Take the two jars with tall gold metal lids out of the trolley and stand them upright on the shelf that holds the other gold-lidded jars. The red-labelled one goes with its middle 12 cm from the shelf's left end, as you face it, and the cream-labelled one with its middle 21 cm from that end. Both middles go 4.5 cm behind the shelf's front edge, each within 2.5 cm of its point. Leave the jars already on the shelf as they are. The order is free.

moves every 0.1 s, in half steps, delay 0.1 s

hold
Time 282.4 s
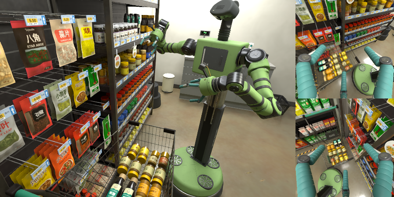C527 R500551529455562436411464527102e532563616 L552582439435546560543457580102e646593420

E501493
E503480
E504469
E504472
hold
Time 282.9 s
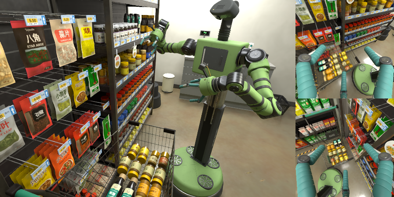C527 R500551529455562436411464527102e532563616 L552582439435546560543457580102e646593420

hold
hold
hold
hold
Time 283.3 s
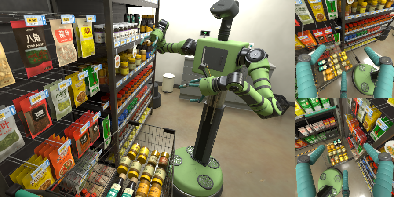C527 R500551529455562436411464527102e532563616 L552582439435546560543457580102e646593420

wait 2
R500506500 L500506500
R500518500e500518500 L500518500e500518500
R500534500e500534500 L500534500e500534500
R500550500e500548500 L500550500e500548500
R498560499e506558502 L500560500e503556503
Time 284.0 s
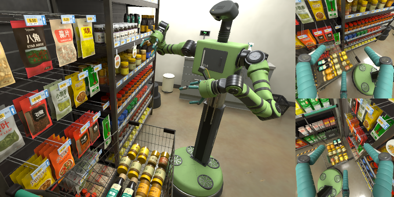C527 R501554529455562436411464527102e532566617 L552586439435546560543457580102e646596420

R500560500e506558502 L500560500e503554503
R500554500e504554501 L500556500e501552502
R502546501e500546500 L500546500e498548499
R500546500e498546499 L500546500e499548498
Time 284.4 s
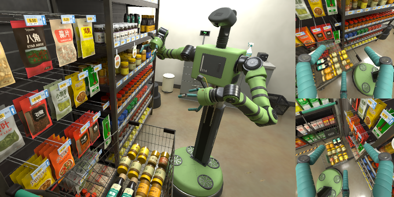C527 R500565529455562436411464527102e533576617 L552596439435546560543457579102e647605420

R500550500e498550499 L500550500e501550498
R498554499e500554500 L500554500e500552500
R500552500e500552500 L500552500e500552500
R500550500e498550499 L500550500e498550499
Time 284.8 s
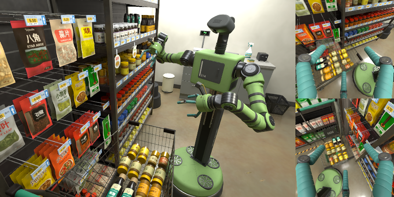C527 R500574529455562436411464527102e532584617 L552605439435546560543457580102e647614420

R500550500e498550499 L500550500e498550499
R500546500e496548499 L500546500e499548498
R500534500e493538496 L500534500e495542496
R500518500 L500518500
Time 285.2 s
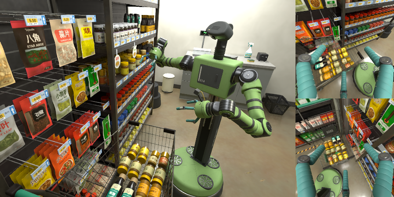C527 R500582529455562436411464527102e532593617 L552613439435546560543457580102e647623420

hold
hold
hold
hold
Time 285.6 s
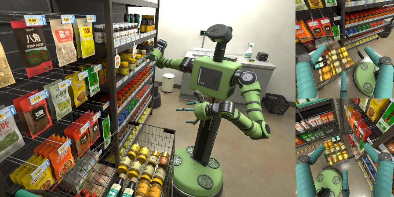C527 R500583529455562436411464527102e531596616 L552615439435546560543457580102e646626420

hold
R500508494501504496500
R500518485500506494500
R492538469496500484500
R481556451490492478500
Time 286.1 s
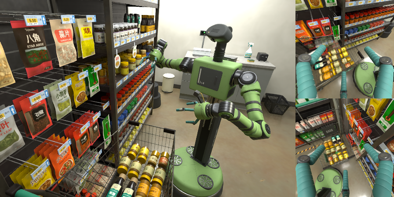C527 R500584529455563437411465529102e531595616 L552615439435546560543457580102e646626420

R466572443482482474500
R458576442474478474500
R458582444468478474500e516536502
R459584447463482475500
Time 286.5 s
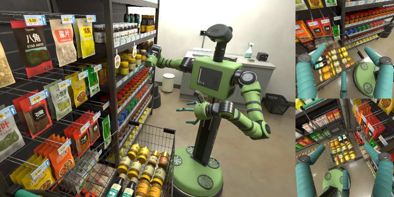C527 R496595519469563428405480524102e532597617 L552615439435546560543457580102e646626420

R461590447461490475500
R463594448460498472500
R467598449463504471500
R472598453464510471500
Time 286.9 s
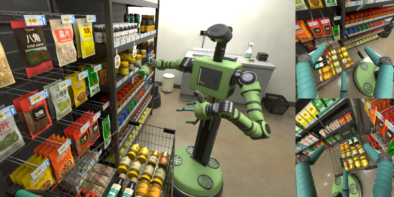C527 R489611510485549414402501518102e533602616 L552615439435546560542457580102e646626420

R475600456467516470500
R481600457471522469500
R487602459476526468500
R492600460478528467500
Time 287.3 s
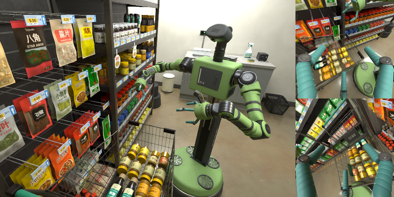C527 R485628502486534407405523523102e532607613 L552615439435546560542457580102e646626420

R498600464483530466500
R502598465486532467481
R508594465491532466500
R509592467493534467500e455492462
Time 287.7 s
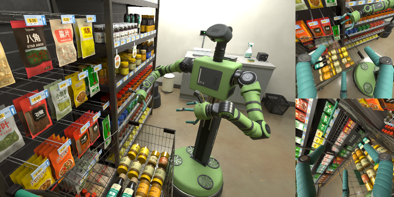C527 R484645495476527407417544534102e530615608 L552615439435546560542457580102e646626420

R512590472497534466500
R513594477502536465500
R519590478505534466500
R525588478508532465500
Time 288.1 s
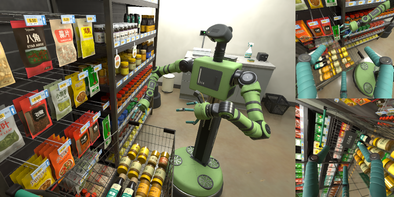C527 R486661489463530412436560548083e523615601 L552615439435546560542457580102e646626420

R529586479512530466500
R531584480516530465500
R534580483518528466500
R536576483520528466500
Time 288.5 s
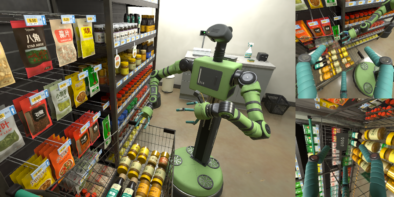C527 R490676486454543422460568561083e522621593 L552615439435546560543457580102e646626420

R539574486522526467500
R539570486524524467500
R543568487526522466500
R543566489528520466500
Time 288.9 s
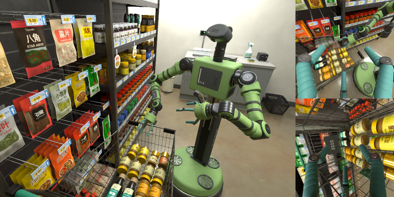C527 R496689483453561437485565574083e521628584 L552615439435546560543457580102e646626420

R546562490530518467500
R543560494532516468500
R545556494533514466500
R545554496533512466500
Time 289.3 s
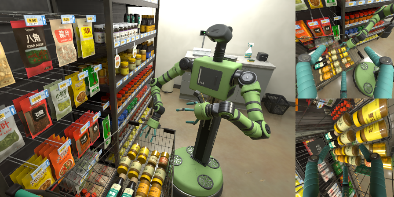C527 R504701481461580454506552585083e521633573 L552615439435546560543457580102e646626420

R547552497532510468500
R546552499534508468500
R546552500534506468500
R546552500536506469500
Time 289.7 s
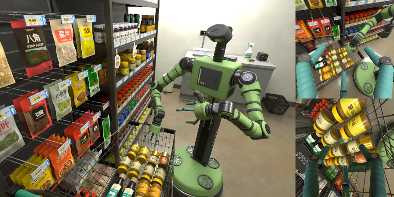C527 R512710481476593474521532593083e522636562 L552615439435546560543457580102e646626420

R543552504533504470500
R539552503529504471500
R528544504521504479500
R518534503512502487500
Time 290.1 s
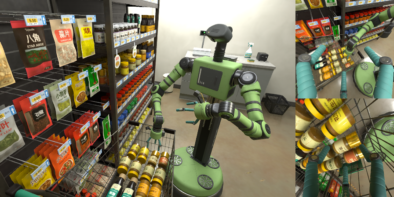C527 R519719481493600494527508596083e525638550 L552615439435546560543457580102e646626420

R508522502506502493500
R503512503
R502506501
hold
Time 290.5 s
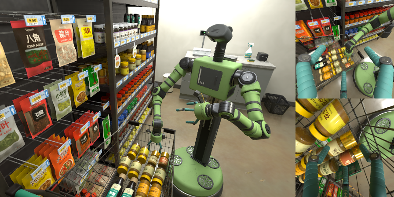C527 R522724482500600500529500596083e527640546 L552615439435546560543457580102e646626420

R500502500
hold
hold
R499514502
R499530502
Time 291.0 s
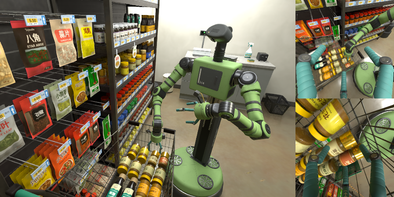C527 R522725482500600499529501596083e527640546 L552615439435546560543457580102e646626420

R501552504502502499500
R500568506
R501572504
R501566504500502500500
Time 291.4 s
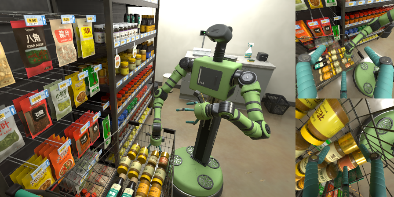C527 R522734482500600501530499595083e530642543 L552615439435546560543457580102e646626420

R500558500
R500554500
R498546499
R500540500
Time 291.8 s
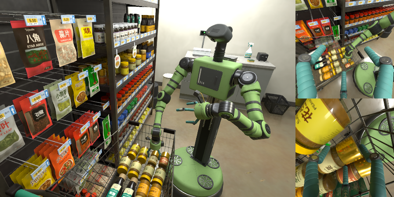C527 R521744483501600500531499595083e535644536 L552615439435546560543457580102e646626420

R501526496
R499514496499500502485
R499508496
R499504498500500500470
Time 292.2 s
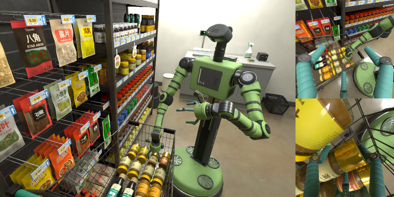C527 R522748482500600500531500595080e540644530 L552615439435546560543457580102e646626420

R500506500
R499508502500500500461
R499506502
R499502504
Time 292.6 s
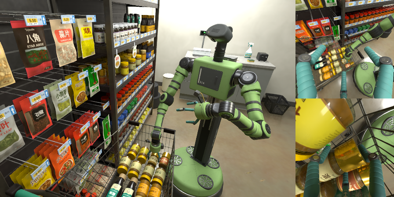C527 R521748482500600500530500595079e540644529 L552615439435546560543457580102e646626420

R499492504
R499476504
R500446500
R501418496
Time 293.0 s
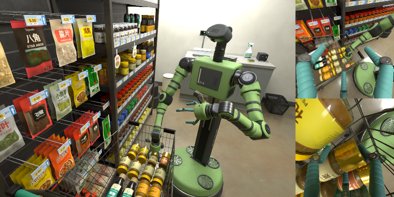C527 R521747482500600501530499595079e539644532 L552615439435546560543457579102e646626420

R501402498
R498402499
R498420499
R499442498
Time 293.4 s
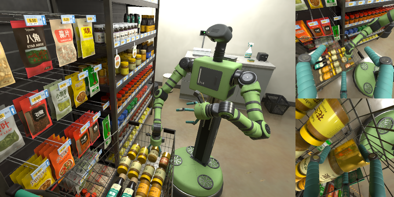C527 R522731482500600500530500595079e531642542 L552615439435546560543457579102e646626420

R501468498
R501484498500500500500
hold
hold
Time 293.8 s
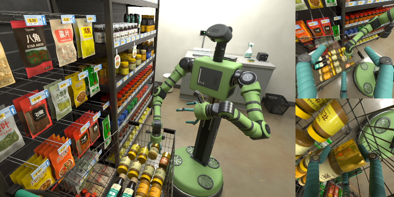C527 R521726482500600501530499595079e528640545 L552615439435546560543457579102e646626420

hold
R500498500
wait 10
R499486498500498500500
R495470496501498502500
R486440490503494505500
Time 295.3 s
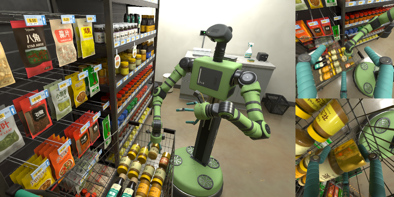C527 R521725482500600501530499595079e528640545 L552615439435546560543457580102e646626420

R474416489504490507500
R459396490504484509500
R448386500506478510500
R438384514506472514500
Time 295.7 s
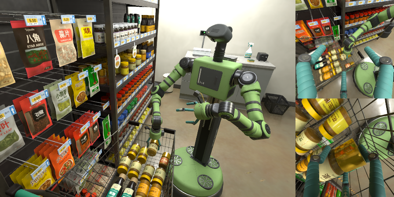C527 R518713480497600503525498597079e523636545 L552615439435546560543457579102e646626420

R434388529510470517500
R431394547511466520500
R433400560513464520500
R436408571515464521500
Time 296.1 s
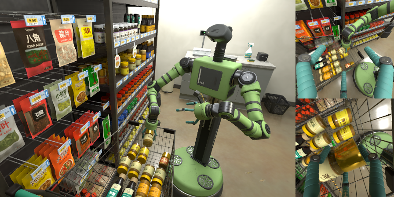C527 R506694484486599507508494600079e514627549 L552615439435546560543457579102e646626420

R438414578515464521500
R441420585516464523500
R443422590519466522500
R448424595521466522500
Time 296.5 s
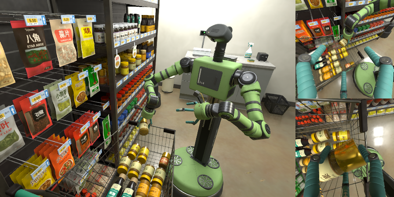C527 R495678497472595511487485598079e508618560 L552615439435546560543457579102e646626420

R449424598521468522500
R452426603523468523500
R454426603523470523500
R457426606525472522500
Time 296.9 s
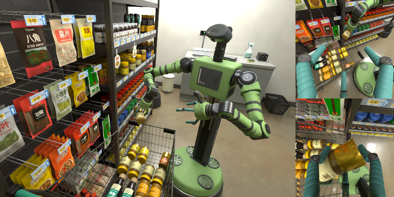C527 R486665514456589516470469590079e506607575 L552615439435546560543457579102e646626420

R459426607527474522500
R463424608529474523500
R465424609530476525500
R466422607532478526500
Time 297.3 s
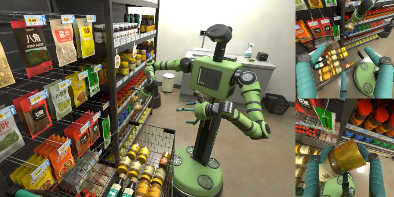C527 R479653533442579520461451578079e509596590 L552615439435546560543457579102e646626420

R468420605533482524500
R471418604535486524500
R474416601535488524500
R477414597537490525500
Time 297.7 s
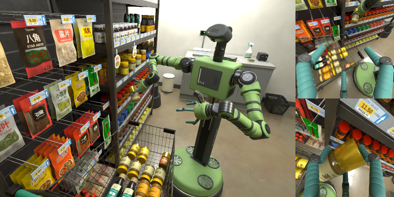C527 R473639552428564527461431561079e517585604 L552615439435546560543457579102e646626420

R480414592537492525500
R482412584537496525500e551456539
R484414579537500525500
R486414571536504527500
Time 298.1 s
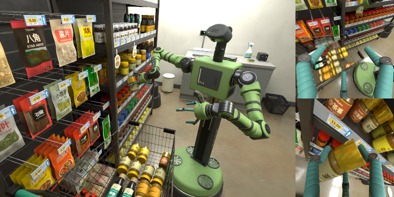C527 R469625568418546535470414542079e526574613 L552615439435546560543457579102e646626420

R490414564536506527500
R493416554536506527500
R493420548537508525500
R493428540535506524500
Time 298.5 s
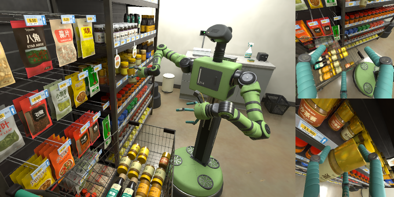C527 R467610580414524545485404522079e532569617 L552615439435546560543457579102e646626420

R491440531531504521500
R494460521525502515500
R494478513516500511500
R498490508
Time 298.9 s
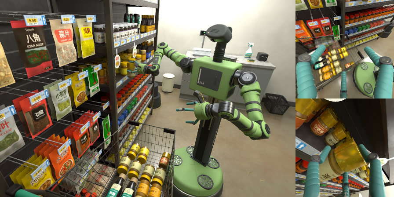C527 R465599586413503550498400503079e533565617 L552615439435546560543457580102e646626420

R499494504503498503500
hold
hold
hold
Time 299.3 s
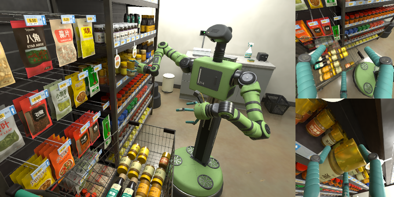C527 R465598587413499549501400500079e534564617 L552615439435546560543457580102e646626420

hold
hold
hold
hold
hold
hold
hold
hold
hold
hold
hold
R500498500
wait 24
R494498500502496501500
R484498504502492501500
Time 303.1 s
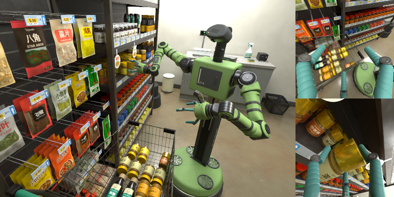C527 R465598587413499549500400500079e534564617 L552615439435546560543457580102e646626420

R466498509500484500500e524484511
R450500515500476500500
R438500520500472500500
R433500525500472500500
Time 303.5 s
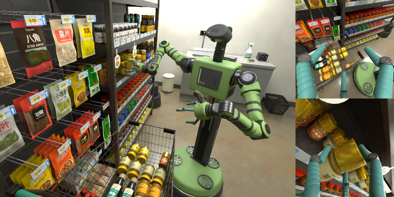C527 R458598589408499540501400499079e537562618 L552615439435546560543457580102e646626420

R434500529500480500500
R437500532501488498500
R443502534
R448504531
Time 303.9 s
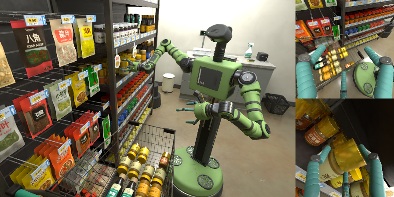C527 R447599594404499529500400499079e540559619 L552615439435546560543457580102e646626420

R465516521
R482528512e484520498
R495538503e485524500
R500540500
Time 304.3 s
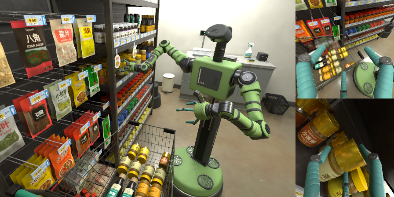C527 R441603597404500529500400499079e538560618 L552615439435546560543457580102e646626420

R500536500
R502530501
R502518501
hold
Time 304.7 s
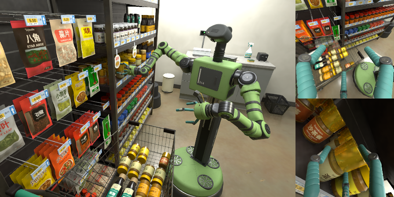C527 R440608597404499529501400499079e535564618 L552615439435546560543457580102e646626420

hold
hold
hold
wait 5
R500506500500500500510
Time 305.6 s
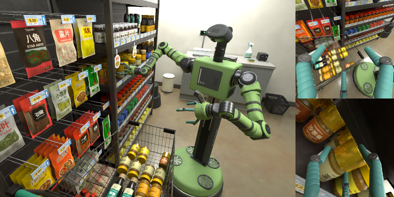C527 R441608597404499529501400500079e535564617 L552615439435546560543457579102e646626420

R500504500500500500504
hold
R499500502
R500498500
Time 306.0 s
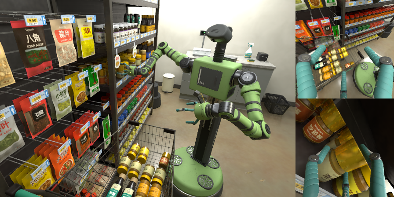C527 R441609597404499529501400500083e534565617 L552615439435546560543457580102e646626420

R500496500
R502494499
R512494495
R526492491
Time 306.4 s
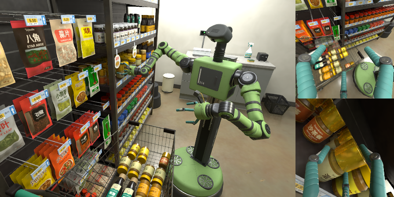C527 R441608597404499529501400500083e535564617 L552615439435546560543457580102e646626420

R545486488
R562482480501498498500
R584476474
R598478470497502497500
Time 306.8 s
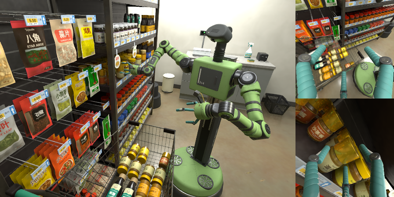C527 R449606595404500528500400500083e538561618 L552615439435546560543457580102e646626420

R589508471487508494500e518496509
R566544473474514489500
R540580470465516484500
R525600461462516481500
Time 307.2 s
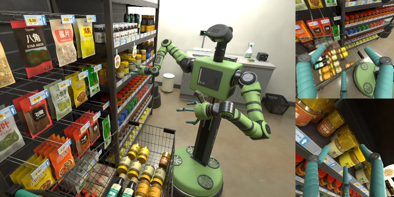C527 R464608590406507532496400509083e541559620 L552615439435546560543457579102e646626420

R521608448460514478500
R522606438461512476500
R523600427461510475500
R522594421464508473500
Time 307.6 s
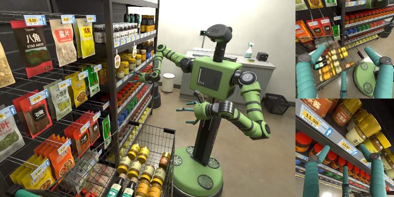C527 R467627581411527536485407533083e532570617 L552615439435546560543457580102e646626420

R522588415464508473500
R524584409464508471500
R526580401465508469500
R529574398466508467500
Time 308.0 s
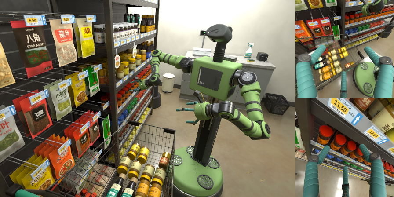C527 R471642566419548532473420553083e522580610 L552615439435546560542457580102e646626420

R532570393466508467500
R533566391468510468500
R536566388468510466500
R538564386470510467500e462544427
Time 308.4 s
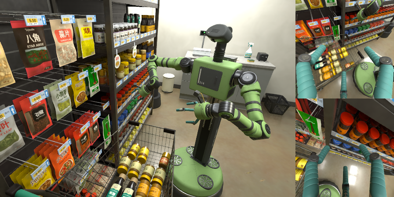C527 R477655547432569524463438570083e514590600 L552615439435546560542457580102e646626420

R543560383471510465500
R546558382471512465500
R550558383472514465500
R552558384472514465500
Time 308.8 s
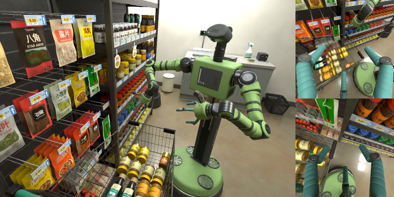C527 R484665527449585515458461581083e508598587 L552615439435546560543457580102e646626420

R555558385474516466500
R559558388477518464500
R562560391479520465500
R567562394481522465500
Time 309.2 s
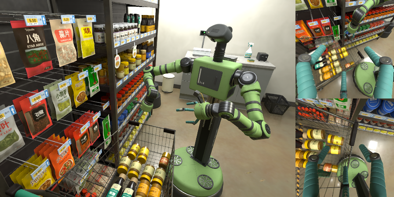C527 R494676507469595506461482590083e506607573 L552615439435546560542457580102e646626420

R572566400483524466500
R574570407486526467500
R578576416488530468500
R581580425492532471500
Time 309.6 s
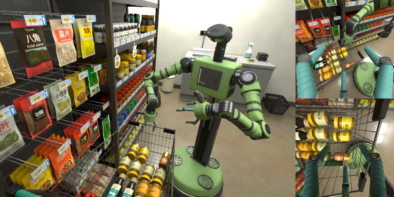C527 R506688489490599500473498596083e507616560 L552615439435546560542457580102e646626420

R584586439496536472500
R584592451497536472500
R582600467501538475500
R580606481502538478500
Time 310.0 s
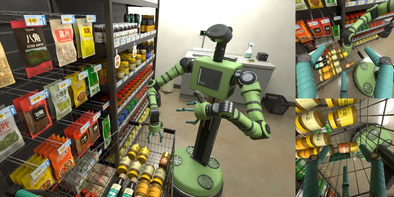C527 R520703479507600497494503600083e514627548 L552615439435546560543457580102e646626420

R570606495504534480500
R557598504502528484500
R540574507501520490500
R523550507
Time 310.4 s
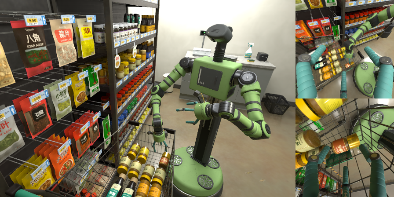C527 R532721478518598497514500599083e523636543 L552615439435546560543457580102e646626420

R510526503499506498500
R504514501
hold
hold
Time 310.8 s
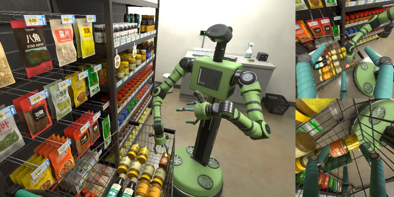C527 R534726478520598496518500598083e526639543 L552615439435546560543457580102e646626420

R500500500
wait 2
R500506500 L500504500
R500516500e497512497 L500516500e500516500
R500530500e497526497 L500530500e500530500
R498534499e496534501 L500536500e499536498
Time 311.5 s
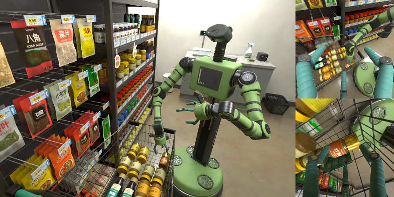C527 R535727478520598496518501598083e527640543 L552616439435546560543457580102e646627420

R499524502e498526501 L498524499e499526498
R500510500
hold
L502500501
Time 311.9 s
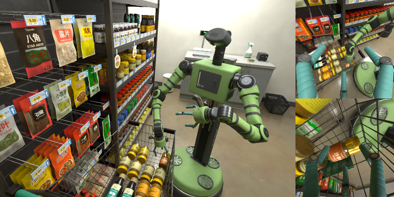C527 R534732478520598496518500598083e526644543 L552620439435546560543457580102e646631420

hold
R500502500
hold
R501502502501502498500
R503502503500504494500
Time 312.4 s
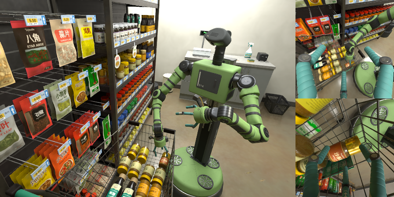C527 R534732478520598496518501598083e526644543 L552620439435546560543457580102e646631420

R507504504497508487500
R509508507495510482500
R512510510494514477500
R512510510493514475500
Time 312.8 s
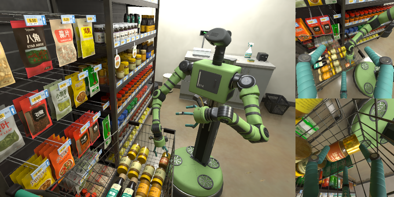C527 R536733479528596493523501597083e526645544 L552620439435546560543457580102e646631420

R514514510494514476500
R514522508494514476500
R515534504497512482500
R516546502
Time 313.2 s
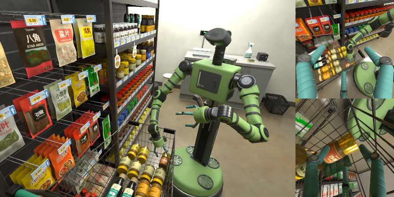C527 R538736481540590487531500595083e528646546 L552620439435546560543457580102e646631420

R511548497499498498500
R507544498498492499500
R501538498500486500500
R498530499500482500500
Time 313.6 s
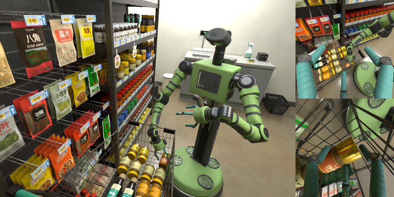C527 R540744481543589486530500595083e533649541 L552620439435546560543457580102e646631420

R495522503501484502500
R497518503501486502500
R498510501
R498506499500494500500
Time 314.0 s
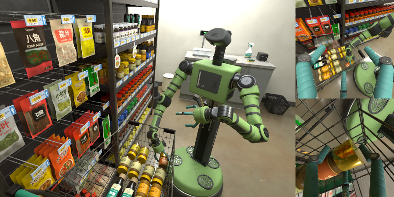C527 R540747481544589491521500598083e537649533 L552620439435546560543457580102e646631420

hold
hold
hold
R500502500
hold
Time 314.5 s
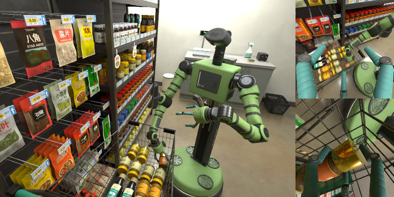C527 R539748481545589492519500598083e538649530 L552620439435546560543457580102e646631420

hold
hold
R501500498500498500500
R499500498500494500500
R500500494500490500500
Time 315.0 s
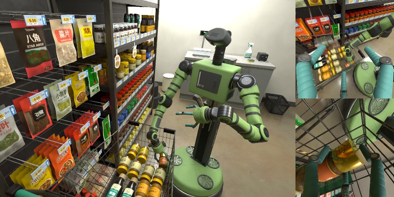C527 R539748481545589492519500598083e538649530 L552620439435546560543457580102e646631420

R500500494500488500500
R500498494500488500500
R500498494500490500485
R501500496
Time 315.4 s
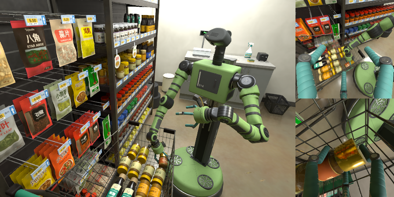C527 R539748480545589495512500599083e540647524 L552620439435546560543457580102e646631420

R501502498500498500468
R500504500
R500504500500500500461
Re499500504
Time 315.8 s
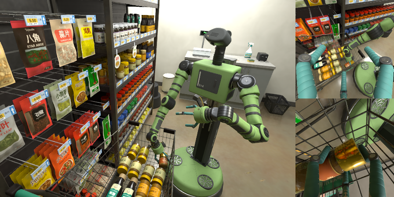C527 R539748479545589495510500599080e542645519 L552620439435546560543457580102e646631420

R498500499
R496490499e471514550
R495474496e460510570
R491446495
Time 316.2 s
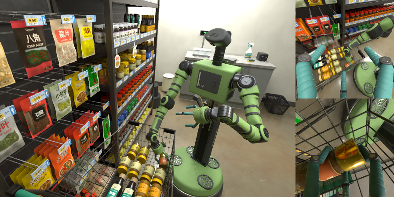C527 R539748479545589496510499600080e541646521 L552620439435546560543457579102e646632420

R487418488
R486402492
R488400492
R490414493
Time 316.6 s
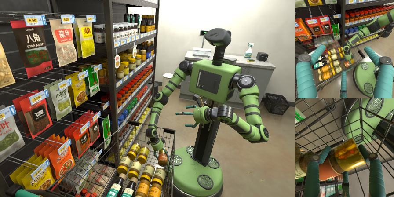C527 R537735478544589497510498599080e531646534 L552620439435546560543457579102e646631420

R494436492
R497462495
hold
hold
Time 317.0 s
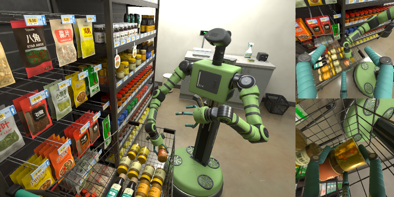C527 R536725477545589497510499599080e525643540 L552620439435546560543457579102e646631420

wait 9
R498494499
hold
hold
hold
hold
hold
hold
R497482497498498501500
R491468493499496502500
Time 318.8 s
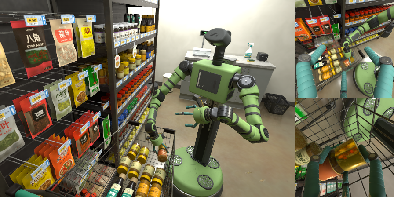C527 R536725477545589497510499599080e525643540 L552620439435546560543457579102e646631420

R479440488497488503500
R465416484495478505500
R446398491491470510500
R432390504489466518500
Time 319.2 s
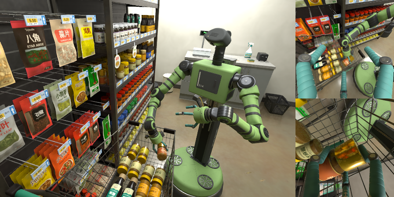C527 R533717476544590499504499600080e522640539 L552620439435546560543457579102e646631420

R422390526487466523500e441438546
R420394540486468529500
R422398555487470532500
R424402562488474534500
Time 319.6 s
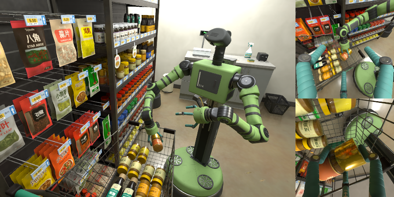C527 R520699478531595502483504599080e513630545 L552620439435546560543457579102e646631420

R425404566490476537500
R426406571492476537500
R429406575493478540500
R430406578495480540500
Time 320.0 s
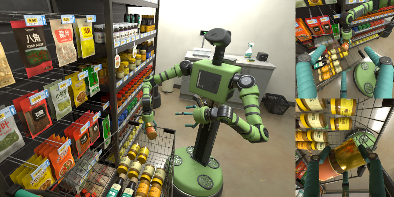C527 R507683490510600500467504594080e506620559 L552620439435546560543457579102e646631420

R433408581497480541500
R435408583497480539500
R436408586499482539500
R438406586501484540500
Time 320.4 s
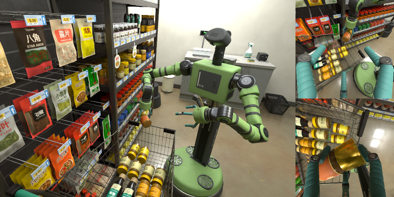C527 R494668504485599498455495589080e505609575 L552620439435546560543457579102e646631420

R440408589503484540500
R441408589505486541500
R443406590507486541500
R445406591511486543500
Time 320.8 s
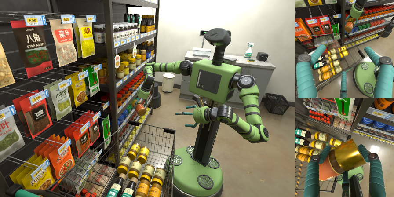C527 R483653519461592497449481584080e509598591 L552620439435546560543457579102e646631420

R449406592515488542500
R452408590518490540500
R457410587520492539500
R460412584523492536500
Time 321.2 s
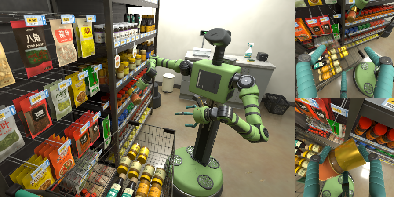C527 R474637535439579501450461578080e517588604 L552620439435546560543457579102e646631420

R465416579526494534500
R469418574528494533500
R474424570531496532500e539474530
R478428564533498530500
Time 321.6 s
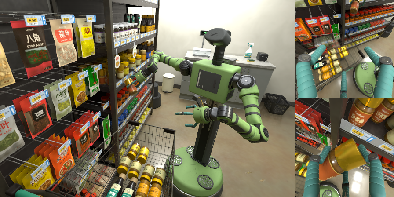C527 R467623550424564509457440567080e525580612 L552620439435546560543457579102e646631420

R484434558536500529500
R487436553536502527500
R491442547537502525500
R492446542537504523500
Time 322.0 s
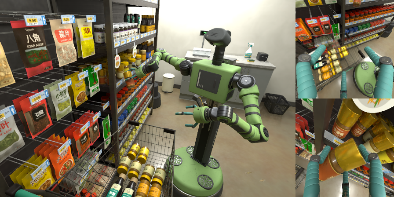C527 R463612560414546521469420551080e530577616 L551620439435546560543457580102e646631420

R496450536540504522500
R498454530540506522500
R499458525540504520500
R501464519540504520500
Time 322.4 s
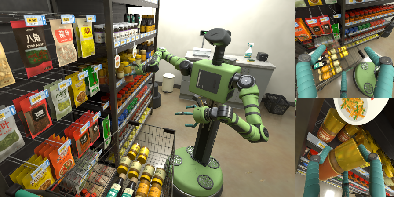C527 R461604567409528532482407531080e530575616 L551620439435546560543457580102e646631420

R500468515538502519500
R499474512534500518500
R497482510525500513500
R496488507516498511500
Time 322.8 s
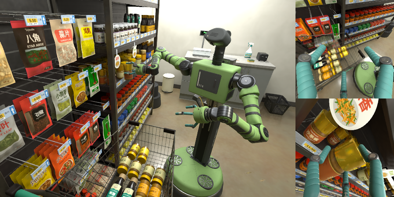C527 R461599570408510537493401508080e529574614 L551620439435546560542457580102e646631420

R499492504509498507500
hold
R502494499
hold
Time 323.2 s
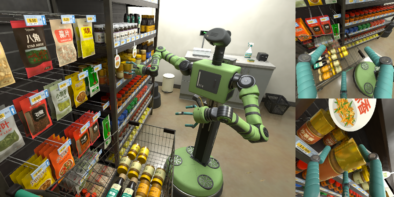C527 R460598572407503537497400501080e529573614 L551620439435546560542457580102e646631420

hold
hold
hold
hold
hold
hold
hold
hold
hold
hold
hold
hold
R502494501
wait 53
R493494502501498502500
R479494507501494502500e511494505
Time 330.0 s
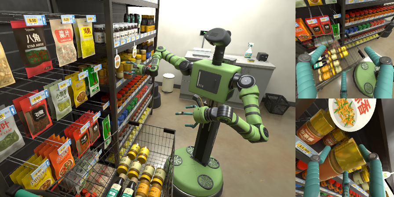C527 R460598571407503537497400501080e529573614 L551620439435546560542457580102e646631420

R456496517501490504500e520488512
R435496523501486504500e521486512
R425496524501488504500
R424496518501490502500
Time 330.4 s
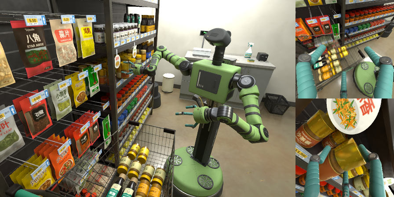C527 R453598574405501532499400500080e531572616 L552620439435546560542457580102e646632420

R430498511
R438502505
R458512503
R479524500
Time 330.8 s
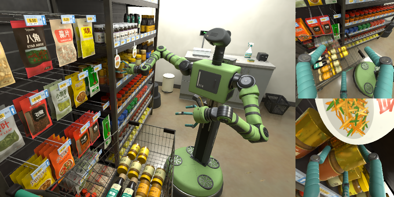C527 R440599576404500528500400500080e530573615 L551620439435546560542457580102e646631420

R496534501
R502536501
R502534499
R502528499
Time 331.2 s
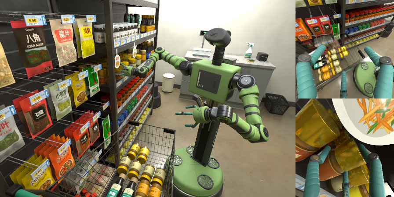C527 R437605577404500528500400500080e527575613 L551620439435546560542457580102e646631420

hold
hold
R504500499
hold
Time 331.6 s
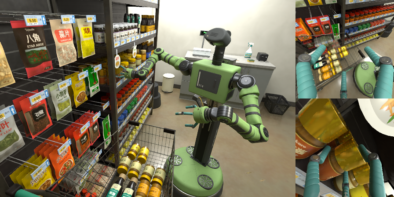C527 R437609577404500528500400500080e526577613 L552620439435546560542457580102e646631420

hold
hold
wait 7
R502498501502500501510
R500496500502500501503
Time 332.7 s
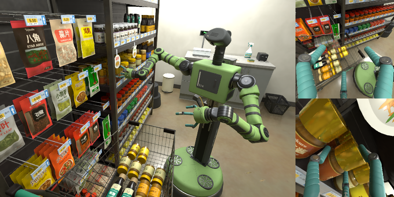C527 R437609577404500528500400500080e526577613 L552620439435546560543457580102e646631420

hold
R500496500
hold
R502496499
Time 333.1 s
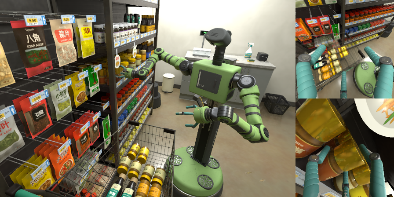C527 R437608577404500528500400500083e526577613 L552620439435546560543457580102e646631420

R512494495
R525490493
R545484488
R566482481500502500504
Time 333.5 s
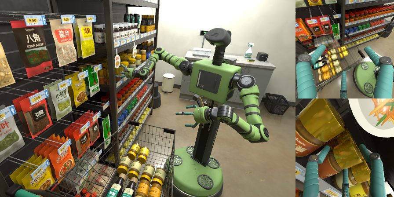C527 R440607576404500528500400500083e527576613 L552620439435546560543457580102e646631420

R588484467
R600490454500502500513
R593502437
R576514428500500500506
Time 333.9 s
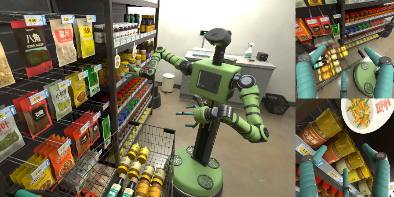C527 R455604570404500529500400500098e528574614 L552620439435546560543457580102e646631420

R551518438
R529514456
R515508475
R508504488
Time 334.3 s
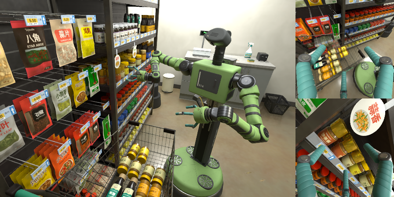C527 R463607560404500529500400500102e522582609 L552620439435546560543457579102e646631420

R506502493
hold
hold
hold
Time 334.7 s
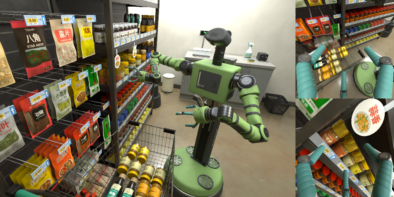C527 R464607558404500529500400500102e520584608 L552620439435546560543457580102e646631420

hold
hold
hold
hold
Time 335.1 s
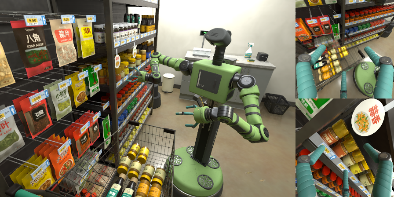C527 R464607558404500529500400500102e520584608 L552620439435546560543457580102e646631420

hold
hold
hold
hold
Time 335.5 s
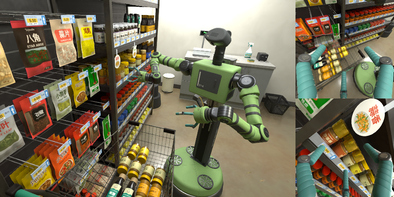C527 R464607558404500529500400500102e520584608 L552620439435546560543457580102e646631420

done
